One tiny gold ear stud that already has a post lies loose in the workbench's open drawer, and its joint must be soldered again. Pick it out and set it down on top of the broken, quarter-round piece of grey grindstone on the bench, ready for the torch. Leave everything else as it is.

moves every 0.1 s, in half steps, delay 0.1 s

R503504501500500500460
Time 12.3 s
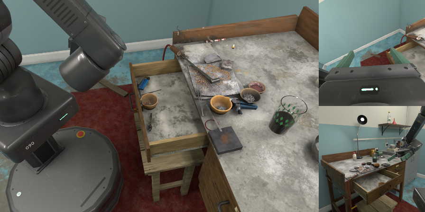C549 R458594396493532594596527498110e433489356

R507504496498504501460
R516506491496510500460
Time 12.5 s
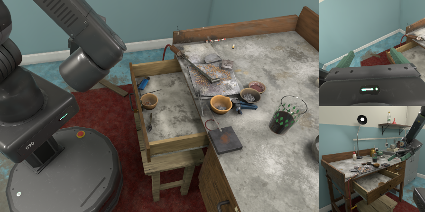C549 R458594395493532594596527498110e433489356

R523508485493518499500
R530512481491526500460
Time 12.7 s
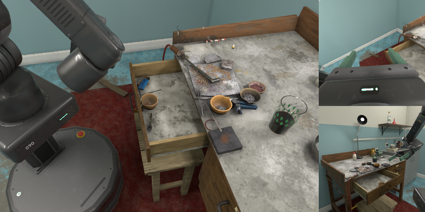C549 R460594394498534594596526493087e432488355

R536514475489532501460
R543516469487534501464
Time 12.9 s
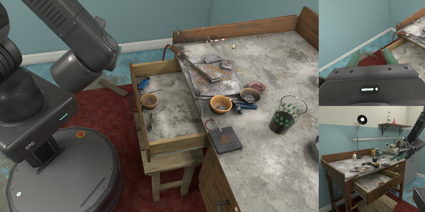C549 R463595392508537592595526481070e430488354

R548518467487536501500
R548520467487536501500
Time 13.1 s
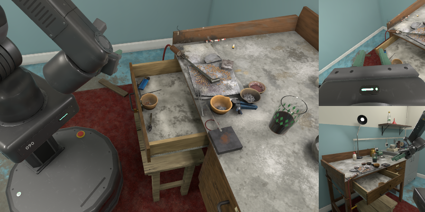C549 R468597388520542589591525468034e427487354

R549520466485536502500
R549520466485536502500
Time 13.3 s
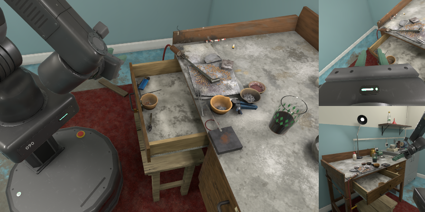C549 R471598385529545585587524458034e425486354

R552524462486536499500
R556526460486536499500
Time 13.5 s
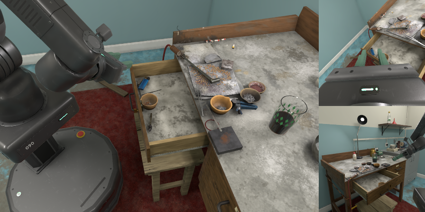C549 R476600381539550577581522445034e423485354

R557528459487536501500
R559530458487536501500
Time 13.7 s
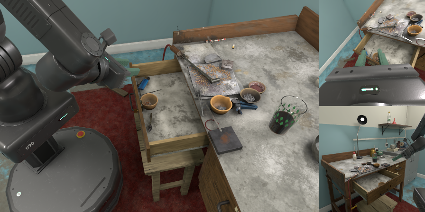C549 R484603375551554566570518431034e423485354

R563536453485536502500
R566542450485536502500
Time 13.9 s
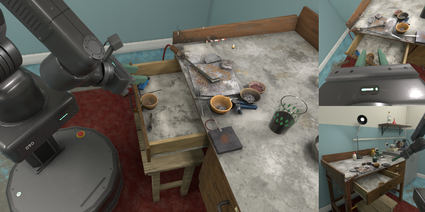C549 R490607370560558556560515421034e425486353

R571550447486536499500
R575558442486536499500
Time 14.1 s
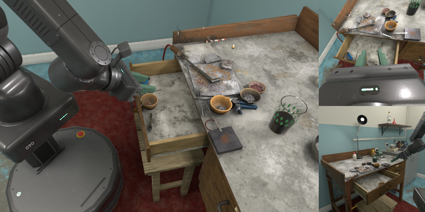C549 R497611364566561544549510413034e429487352

R575568442487532501500
R573576446489528501500
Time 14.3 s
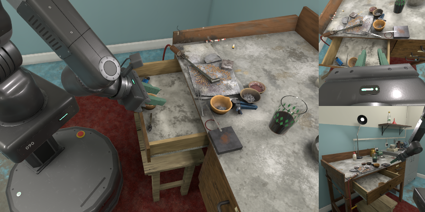C549 R505618358571563532537506407034e436491349

R565586452493522499500
R555594458495516498500
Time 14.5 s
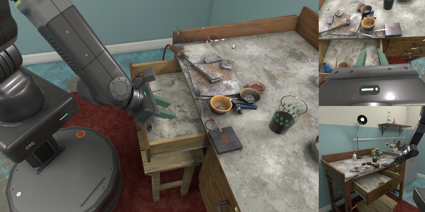C549 R512626352573564523528503404034e446496344

R542592468495510498500
R526582481
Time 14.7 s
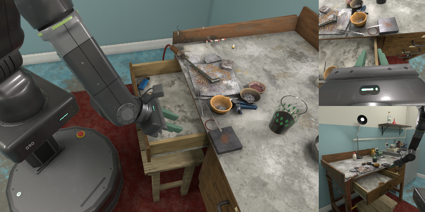C549 R516634348574564519523502403034e456505338

R516566491
R509550495
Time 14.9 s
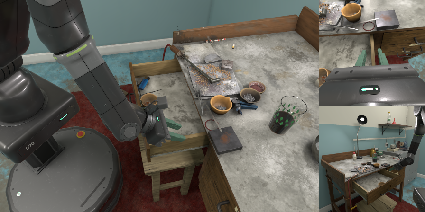C549 R519644346575564517522500402034e464513333

R504534500
R503522501500502500500
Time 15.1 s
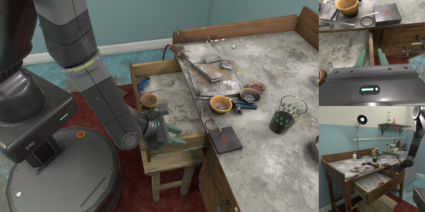C549 R520649345575564517522500402034e468518330

R503512501
R503506501
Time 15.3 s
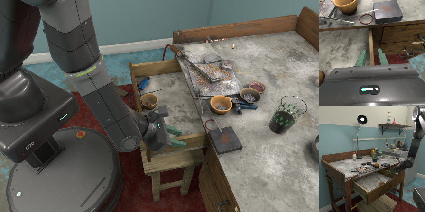C549 R520650345575564516521500402034e469521329

R503504501500500500466
hold
hold
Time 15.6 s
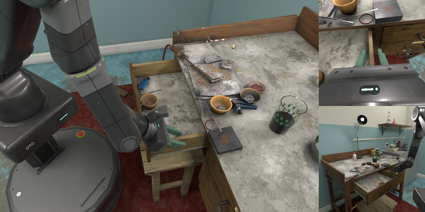C549 R520651345575564516521500402034e470521329

hold
hold
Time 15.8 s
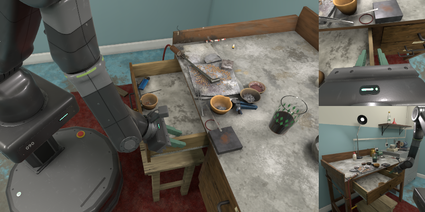C549 R520651345575564516521500402022e470521329

hold
hold
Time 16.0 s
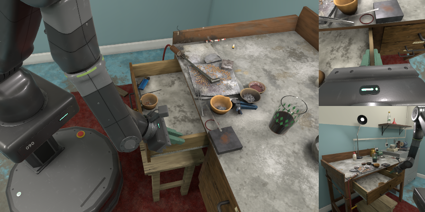C549 R520651346575564516521500402012e470521329

hold
R501504497
R498504497
R493504495
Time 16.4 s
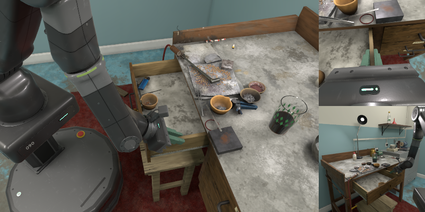C549 R520651346575564516521500402012e470521329

R488504495
R484504495
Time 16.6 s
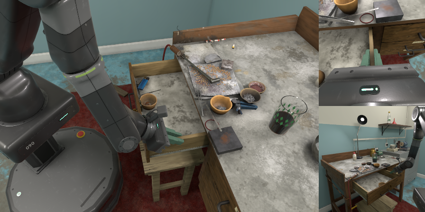C549 R519651345575564516521500402012e469521329

R480502493
R475504491
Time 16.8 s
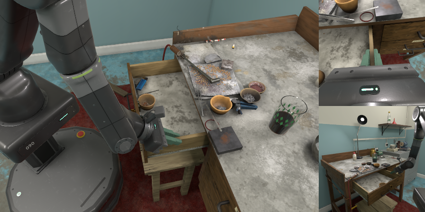C549 R517651345575564516521500402012e469521328

R473504492
R470504491
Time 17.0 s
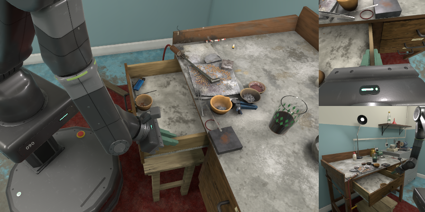C549 R514651344575564516521500402012e468521326

R473504492
R476504493
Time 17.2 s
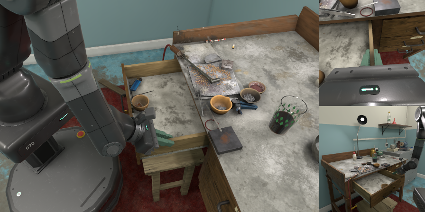C549 R511651344575564516521500402012e467521324

R478504494
R484504495
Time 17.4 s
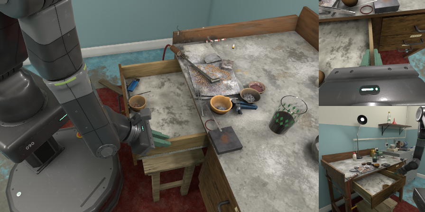C549 R508651343575564516521500402012e466521322

R488504495
R492504498
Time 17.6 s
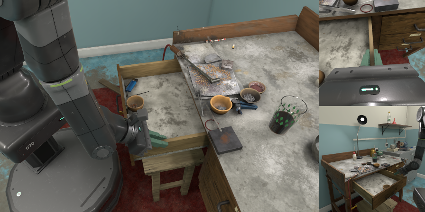C549 R507651343575564516521500402012e465521321

R495504498
hold
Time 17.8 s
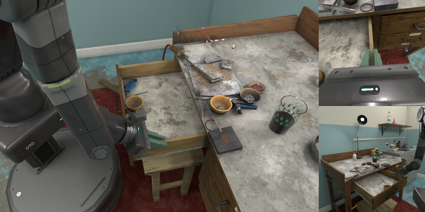C549 R506651343575564516521500402012e465521321

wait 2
R499504498499500503514
hold
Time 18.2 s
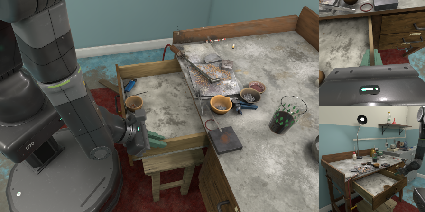C549 R506651343575564516521500402012e465521320

hold
R500502500500500500500
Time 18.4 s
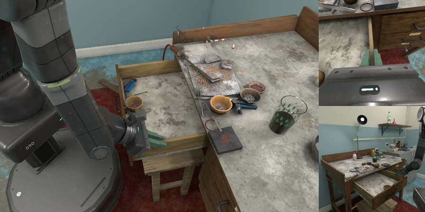C549 R506651343575564516521500402012e465521321

R500502500
hold
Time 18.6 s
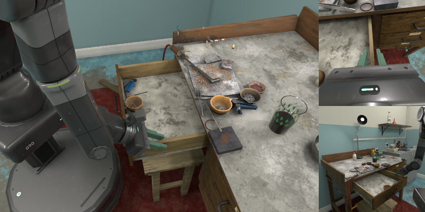C549 R505650342575564516521500402026e465521320

R503494501
R503476501
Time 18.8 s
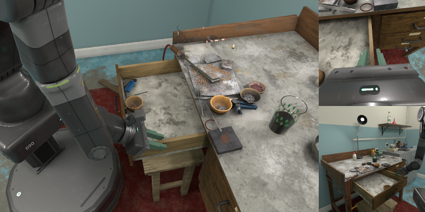C549 R505650342575564516521500402026e465521320

R501458506
R501448518500498500500
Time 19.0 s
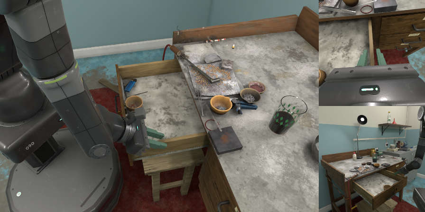C549 R505648342575564516521500402026e463518322

R500454541500494500490
R497472573502490499500
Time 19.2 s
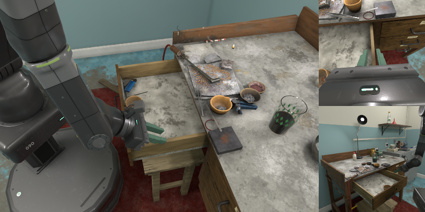C549 R505641344575564517522500402026e459512326

R495488594501490497500
R496496600501490497500
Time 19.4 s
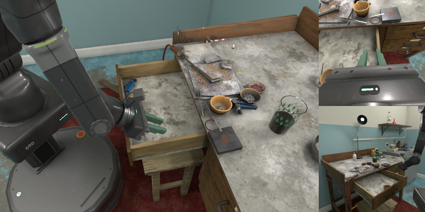C549 R505638352575564520525500403018e458508332

R496502603501488497500
R497506602503488496500
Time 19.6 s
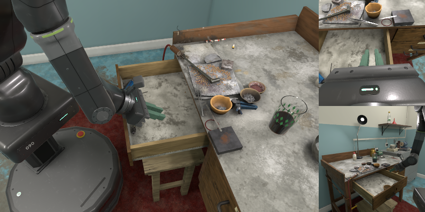C549 R504637363575563522529500404016e461508339

R503510599503488496500
R511518597503488496500
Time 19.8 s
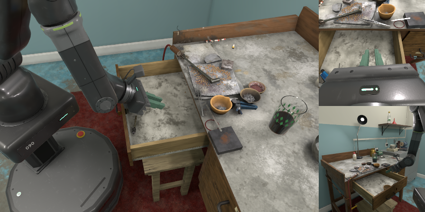C549 R504637374574562526533500406016e464509346

R522528593503488496500
R534538589501488497500
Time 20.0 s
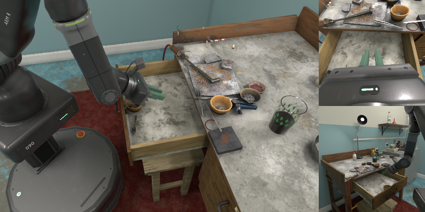C549 R505638385574561530537500407016e469512353

R542546580501490497500
R551552570501492497500
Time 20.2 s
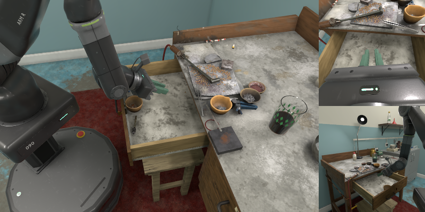C549 R508642394573560533541500409016e474516361

R553552555
R550548541
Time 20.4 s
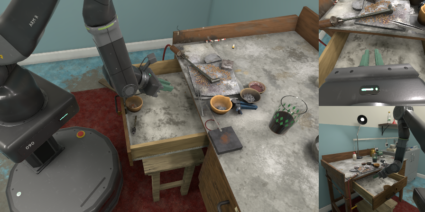C549 R514647402573559535544500410016e479522368

R541540528
R531530519
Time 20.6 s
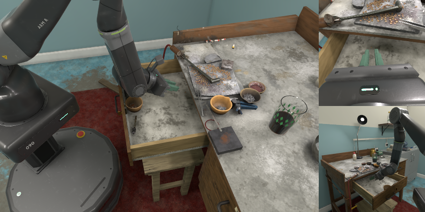C549 R518651406573559535544500410016e483527372

R520520512
R513514507
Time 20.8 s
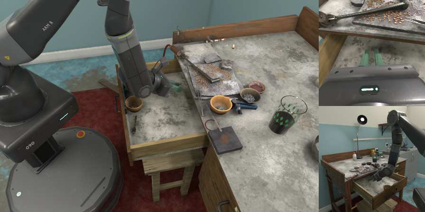C549 R523656409573559536544500410016e484531374

R508508502
hold
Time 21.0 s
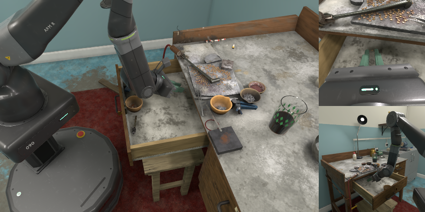C549 R524657410573559536544500410016e485532374

R503504501
hold
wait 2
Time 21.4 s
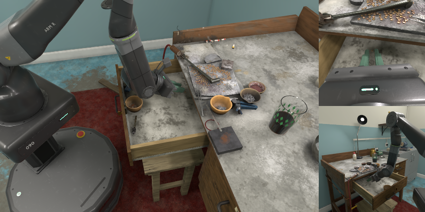C549 R524657410573559536544500410016e485532374

hold
R504506500
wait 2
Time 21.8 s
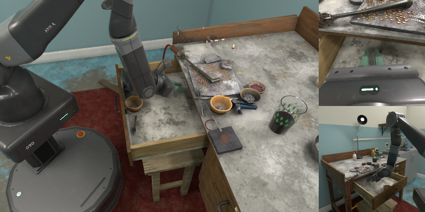C549 R524657410573559536544500410016e485532374

hold
R507510505
R516516507
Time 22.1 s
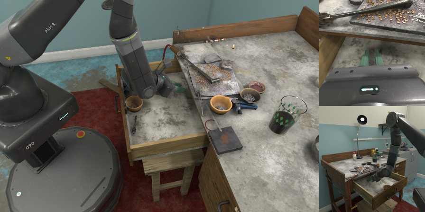C549 R525657410573559536544500410016e486532374

R522522511
R523524512
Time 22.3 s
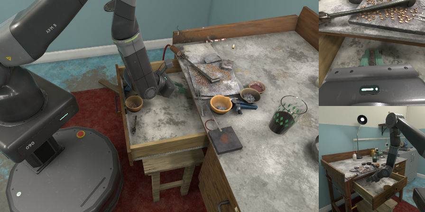C549 R526659411573559536544500410016e486534375

R519522510
R516516507501500502497
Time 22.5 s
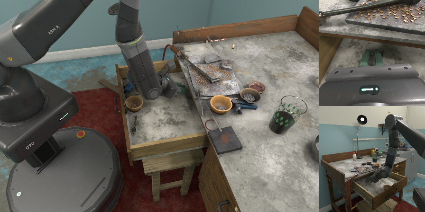C549 R528661412573559536544500410016e487536376

R512512505
R509508504
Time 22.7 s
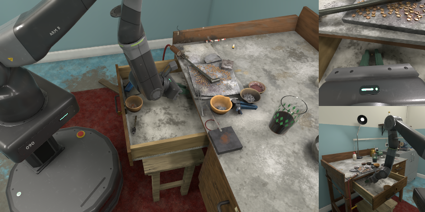C549 R530663413572559536544500410016e488537377

hold
R501504502500500500497
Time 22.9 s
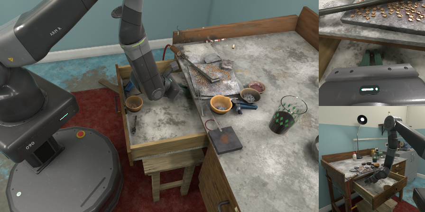C549 R531663413572559536544500410013e488538377

hold
R502504499500500500497
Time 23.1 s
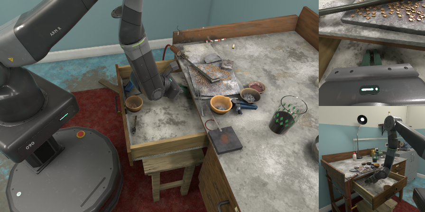C549 R530663413572559536544500410010e489538377

hold
R503504501500500500497
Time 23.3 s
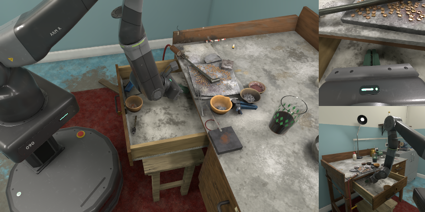C549 R530663413573559536544500410003e489538377

hold
hold
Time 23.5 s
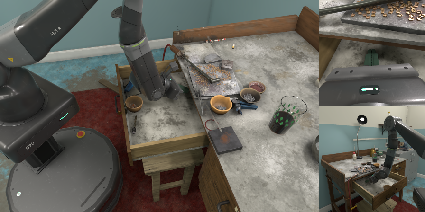C549 R530663413573559536544500410000e489538377

hold
R499496498
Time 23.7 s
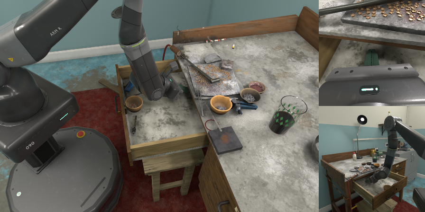C549 R531663413573559536544500410000e489538377

R493490495
R481482490
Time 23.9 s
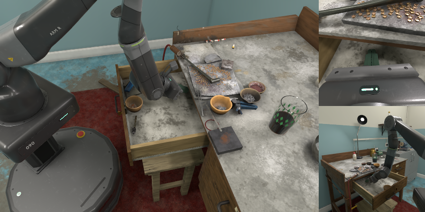C549 R530662413573559536544500410000e488538377

R473478485
R473480485
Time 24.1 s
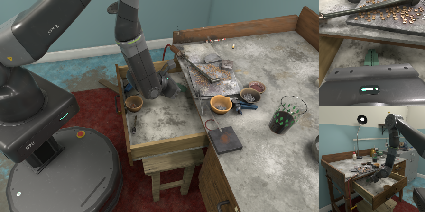C549 R527659411573559536544500410000e487535376

R480488488
R492496493
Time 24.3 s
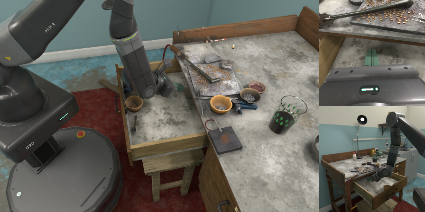C549 R524657410573559536544500410000e486532375

hold
R503504501
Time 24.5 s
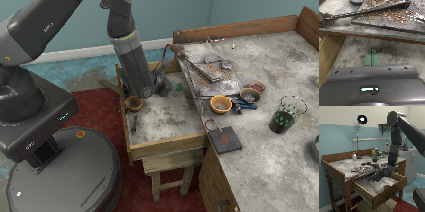C549 R523656409573559536544500410000e485531374

hold
R500502500
R490488494
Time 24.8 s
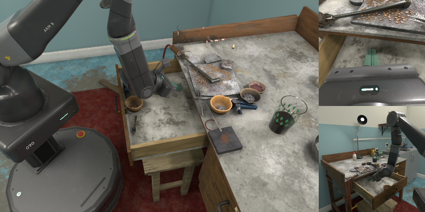C549 R523656409573559536544500410000e485531374

R478470489498498501500
R463452484
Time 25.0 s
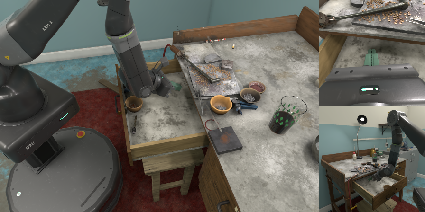C549 R521654408573559536544500410000e484530373

R457438480499498503500
R454424480499496503500
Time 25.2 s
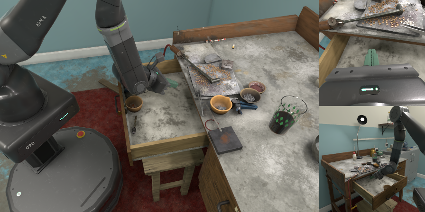C549 R517648406572559536545500411000e480524372

R459414484499492503500
R486412503500490500500
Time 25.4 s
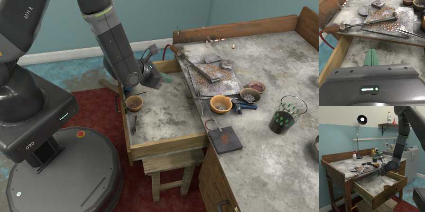C549 R511638404571560538547500412000e473515369

R520418523500490500500
R556446542500488500500
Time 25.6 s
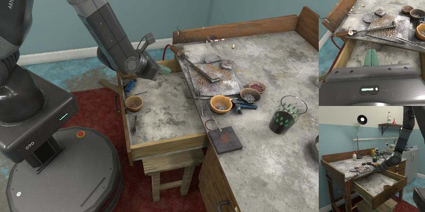C549 R511628405569560540550500414000e462505368

R581476555502486499500
R594498562502488499500
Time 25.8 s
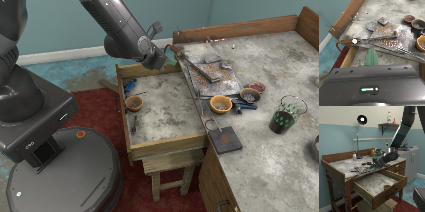C549 R517623410568559544554500416000e455500371

R596506561500490500500
R592512559500492500500
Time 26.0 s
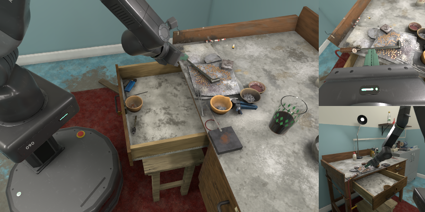C549 R528623417566559547558500419000e458502375

R591518557500494500500
R578524550500496500500
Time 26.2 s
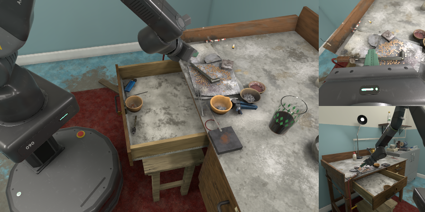C549 R538624423564559549561500420000e462506379

R564528540
R545528528
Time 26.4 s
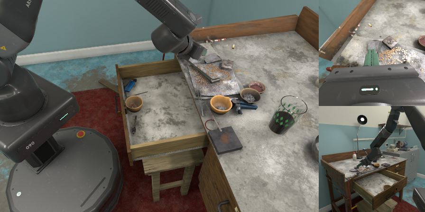C549 R546627428564559550562500421000e466510383

R531524519500500500500
R519518510
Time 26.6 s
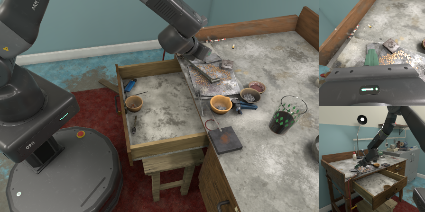C549 R550630431564559550562500421000e470514386

R512512505
hold
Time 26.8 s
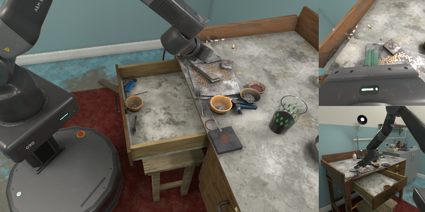C549 R552631432564559550562500421000e471516387

hold
hold
R508506507
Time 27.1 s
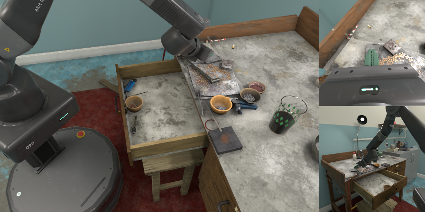C549 R552631432564559550562500421000e472517387

R516508512
R520512516
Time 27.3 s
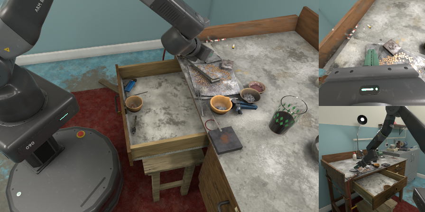C549 R552631432564559550562500421000e472517387

R520514516
R517514514
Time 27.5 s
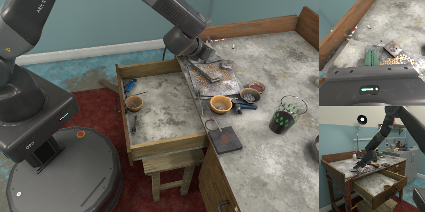C549 R554632434564559550562500421000e473519388

R511514508
R506510503
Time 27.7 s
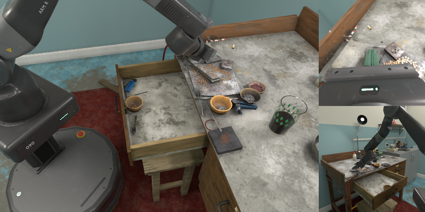C549 R556634435564559550562500421000e474520389

R505506502
R505506502
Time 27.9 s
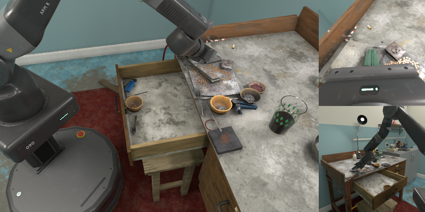C549 R556634435564559550562500421000e474521390

hold
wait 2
R503506501498498501516
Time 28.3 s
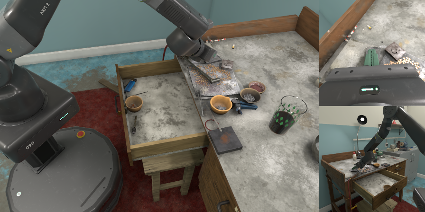C549 R556634435564558550562500421000e475521390

hold
R503506501500500500500
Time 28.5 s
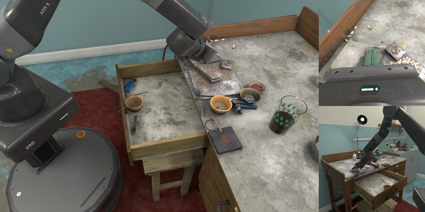C549 R556634436563559550562500422000e474521390

hold
hold
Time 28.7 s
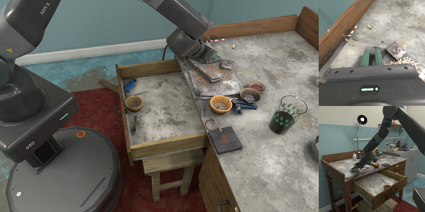C549 R556635436563559550562500422016e475521390

hold
R501490497
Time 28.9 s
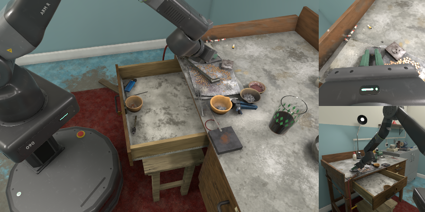C549 R556635436564559550562500422016e475521390

R498474492
R488458475
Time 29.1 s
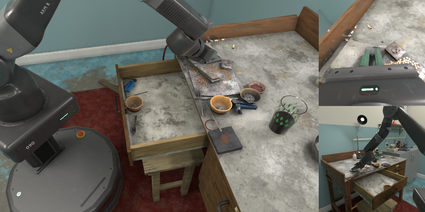C549 R556634435563559550562500422016e474520389

R477454455499504503516
R467458433499508503500
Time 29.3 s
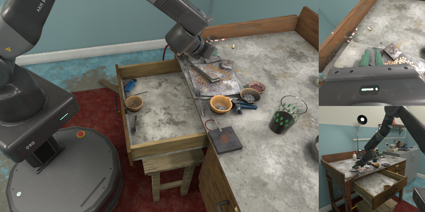C549 R554629433564559550562500422016e471516388

R459468418498510501500
R456480408498512501500
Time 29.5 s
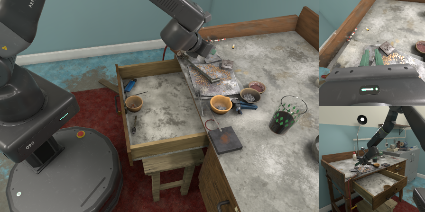C549 R551625428564559549561500421016e466511384

R455490406499512503500
R455498406499514503500
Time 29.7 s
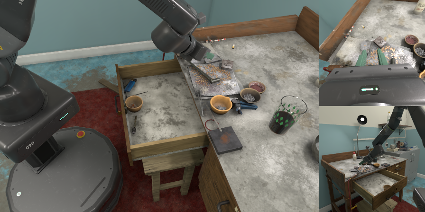C549 R545621416567559545556500417032e462506378

R455500406499514503500
R455504404499514503500
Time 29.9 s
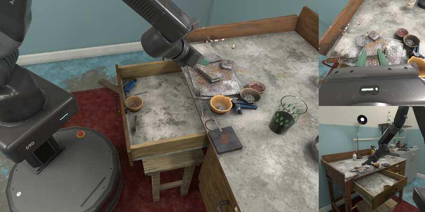C549 R539620405568560542552500414032e459503373

R455508404498514501500
R454510404498514501500
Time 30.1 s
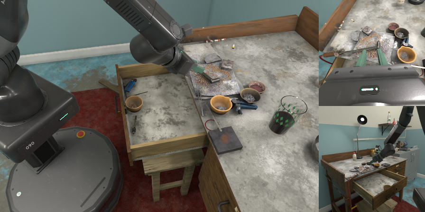C549 R533620395570561538547500412032e456500367

R455510406499514503500
R455514406497516504500
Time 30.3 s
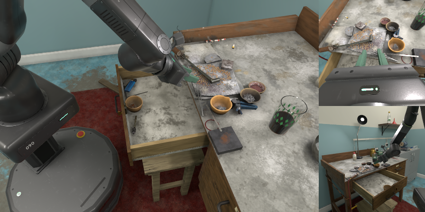C549 R528620384572561534542500409032e453499361

R455514404497516504500
R455516404499516503500
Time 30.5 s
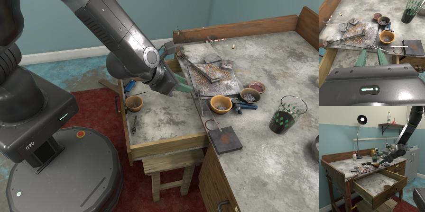C549 R524621376573562530539500408032e451497356

R454520404499516503500
R455526406500516504500
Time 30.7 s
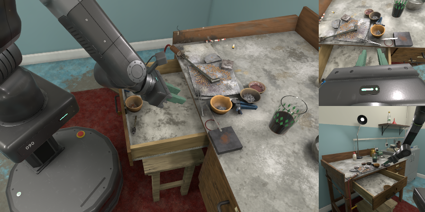C549 R517623363574563524531500405032e449497350

R458534411497516504500
R470558434
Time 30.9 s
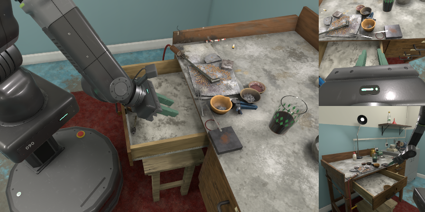C549 R511625353575563520526500403032e447497343

R482580460
R494588481
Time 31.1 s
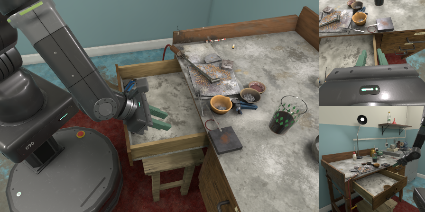C549 R507630345575564517522500402032e450501336

R500580496
R501562502
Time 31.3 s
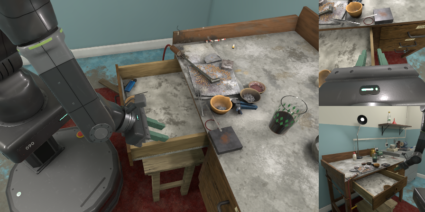C549 R506640342575564516522500402032e457510328

R501546502
R503530501
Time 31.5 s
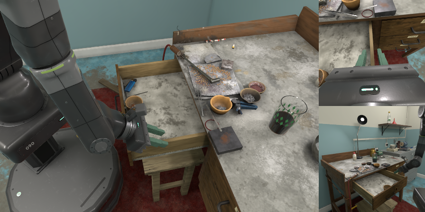C549 R506645342575564516522500402032e462517323

R503520501
hold
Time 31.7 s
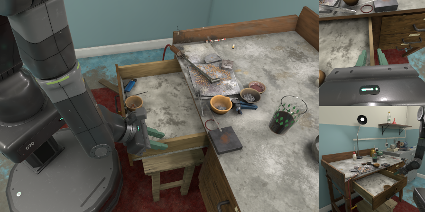C549 R506650343575564516522499402032e465520321

hold
R503502501501502502468
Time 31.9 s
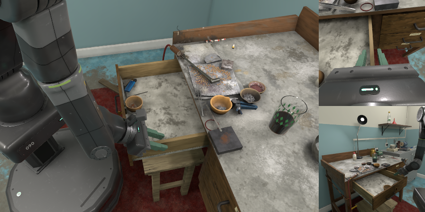C549 R506651343575564516522499402032e465521321

hold
R503504501500500500500
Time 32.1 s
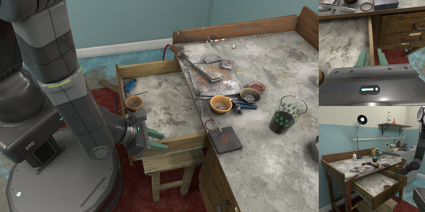C549 R506651343575564516521500402032e465521321

hold
hold
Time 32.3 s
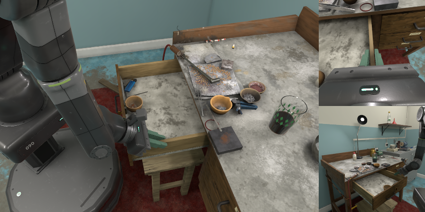C549 R506651343575564516521500402012e465521321

hold
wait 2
R504504500
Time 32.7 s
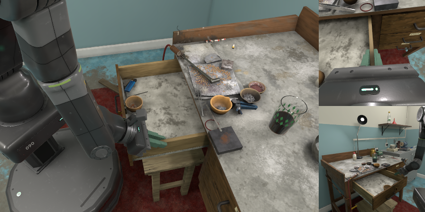C549 R506651343575564516521500402012e465521321

R508504502
R515504503
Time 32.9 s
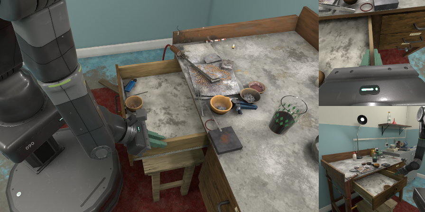C549 R506651343575564516521500402012e465521321

R521504504
R528504505
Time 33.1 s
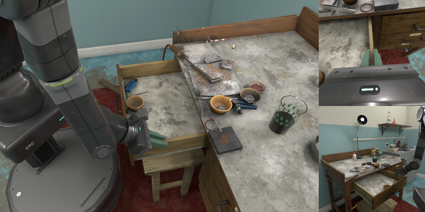C549 R507651343575564516521500402012e466521321

R533504507
R537504509
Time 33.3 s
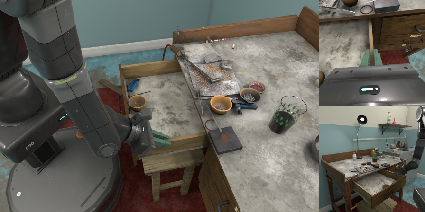C549 R510651343575564516521500402012e466521323

R540504510
R537504509
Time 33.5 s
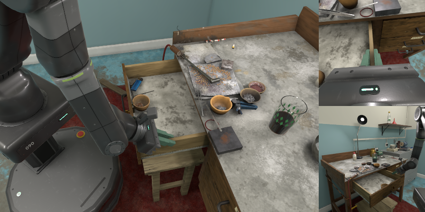C549 R513651344575564516521500402012e467521325

R532504508
R526504506
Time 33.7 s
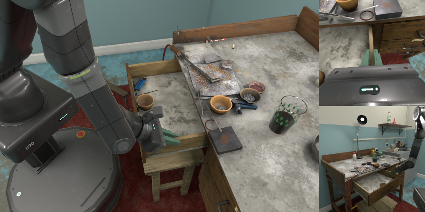C549 R517651345575564516521500402012e469521327

R521504504
R513504502
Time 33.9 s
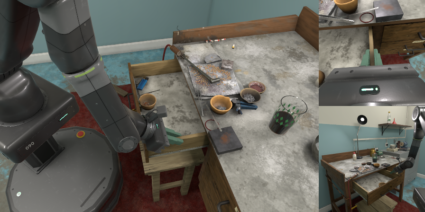C549 R519651345575564516521500402012e469521329

R510504501
hold
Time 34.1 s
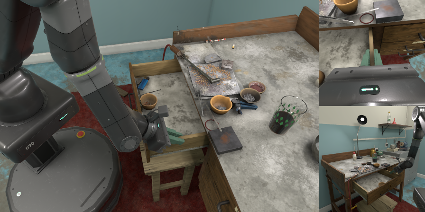C549 R520651346575564516521500402012e470521329

hold
hold
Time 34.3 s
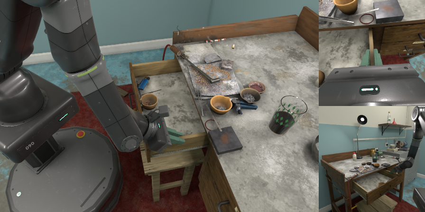C549 R520651346575564516521500402012e470521329

hold
hold
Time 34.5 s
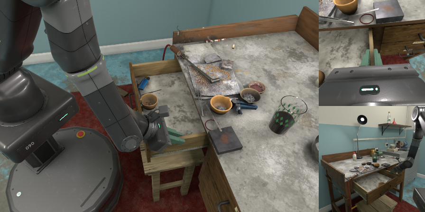C549 R520651346575564516521500402012e470521329

R504504500500500500518
hold
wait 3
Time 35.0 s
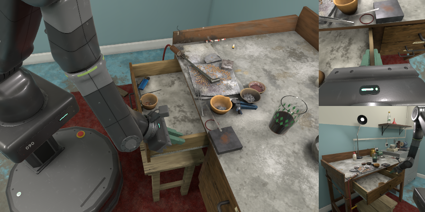C549 R520651346575564516521500402017e470521329

hold
R501496502
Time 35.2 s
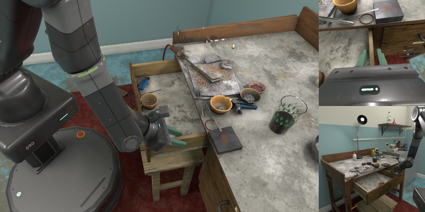C549 R520651346575564516521500402030e470521329

R501482502
R497462499
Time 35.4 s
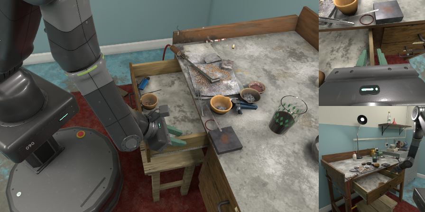C549 R520650346575564516521500402030e469520330

R489442497499500503500
R476430495498500505500
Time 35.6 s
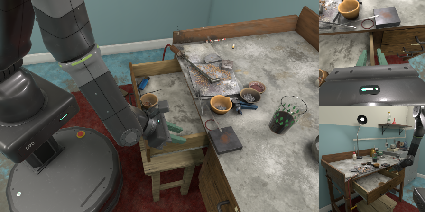C549 R520646346575564516521500402030e466516331

R464428493
R462440489500500504500
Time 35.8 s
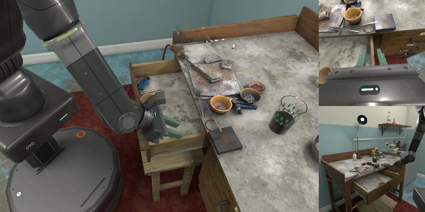C549 R516635345574566516522500402030e459508335

R467460491500500504500
R479480496
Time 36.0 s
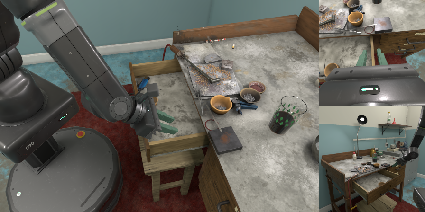C549 R511629344573567516521500402030e450501338

R493494499
hold
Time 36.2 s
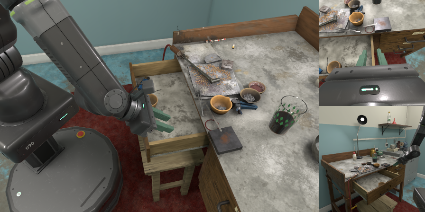C549 R509627343572567516521500402030e446498340

hold
hold
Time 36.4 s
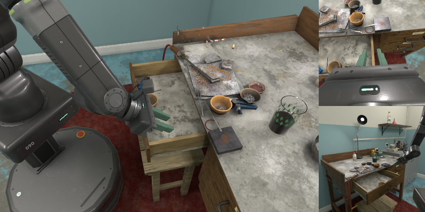C549 R509627343572567516521500402030e446498340

hold
hold
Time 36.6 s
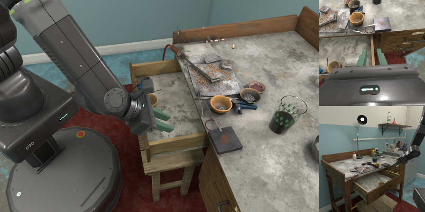C549 R509627343572567516521500402030e446498340

hold
hold
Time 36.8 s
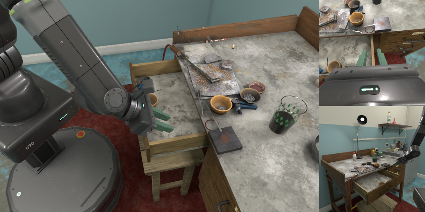C549 R509627343572567516521500402030e446498340

hold
hold
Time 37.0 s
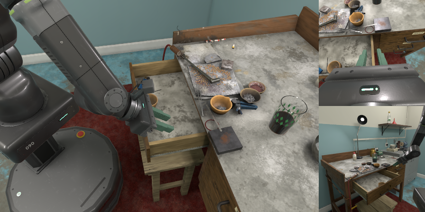C549 R509627343572567516521500402030e446498340

done
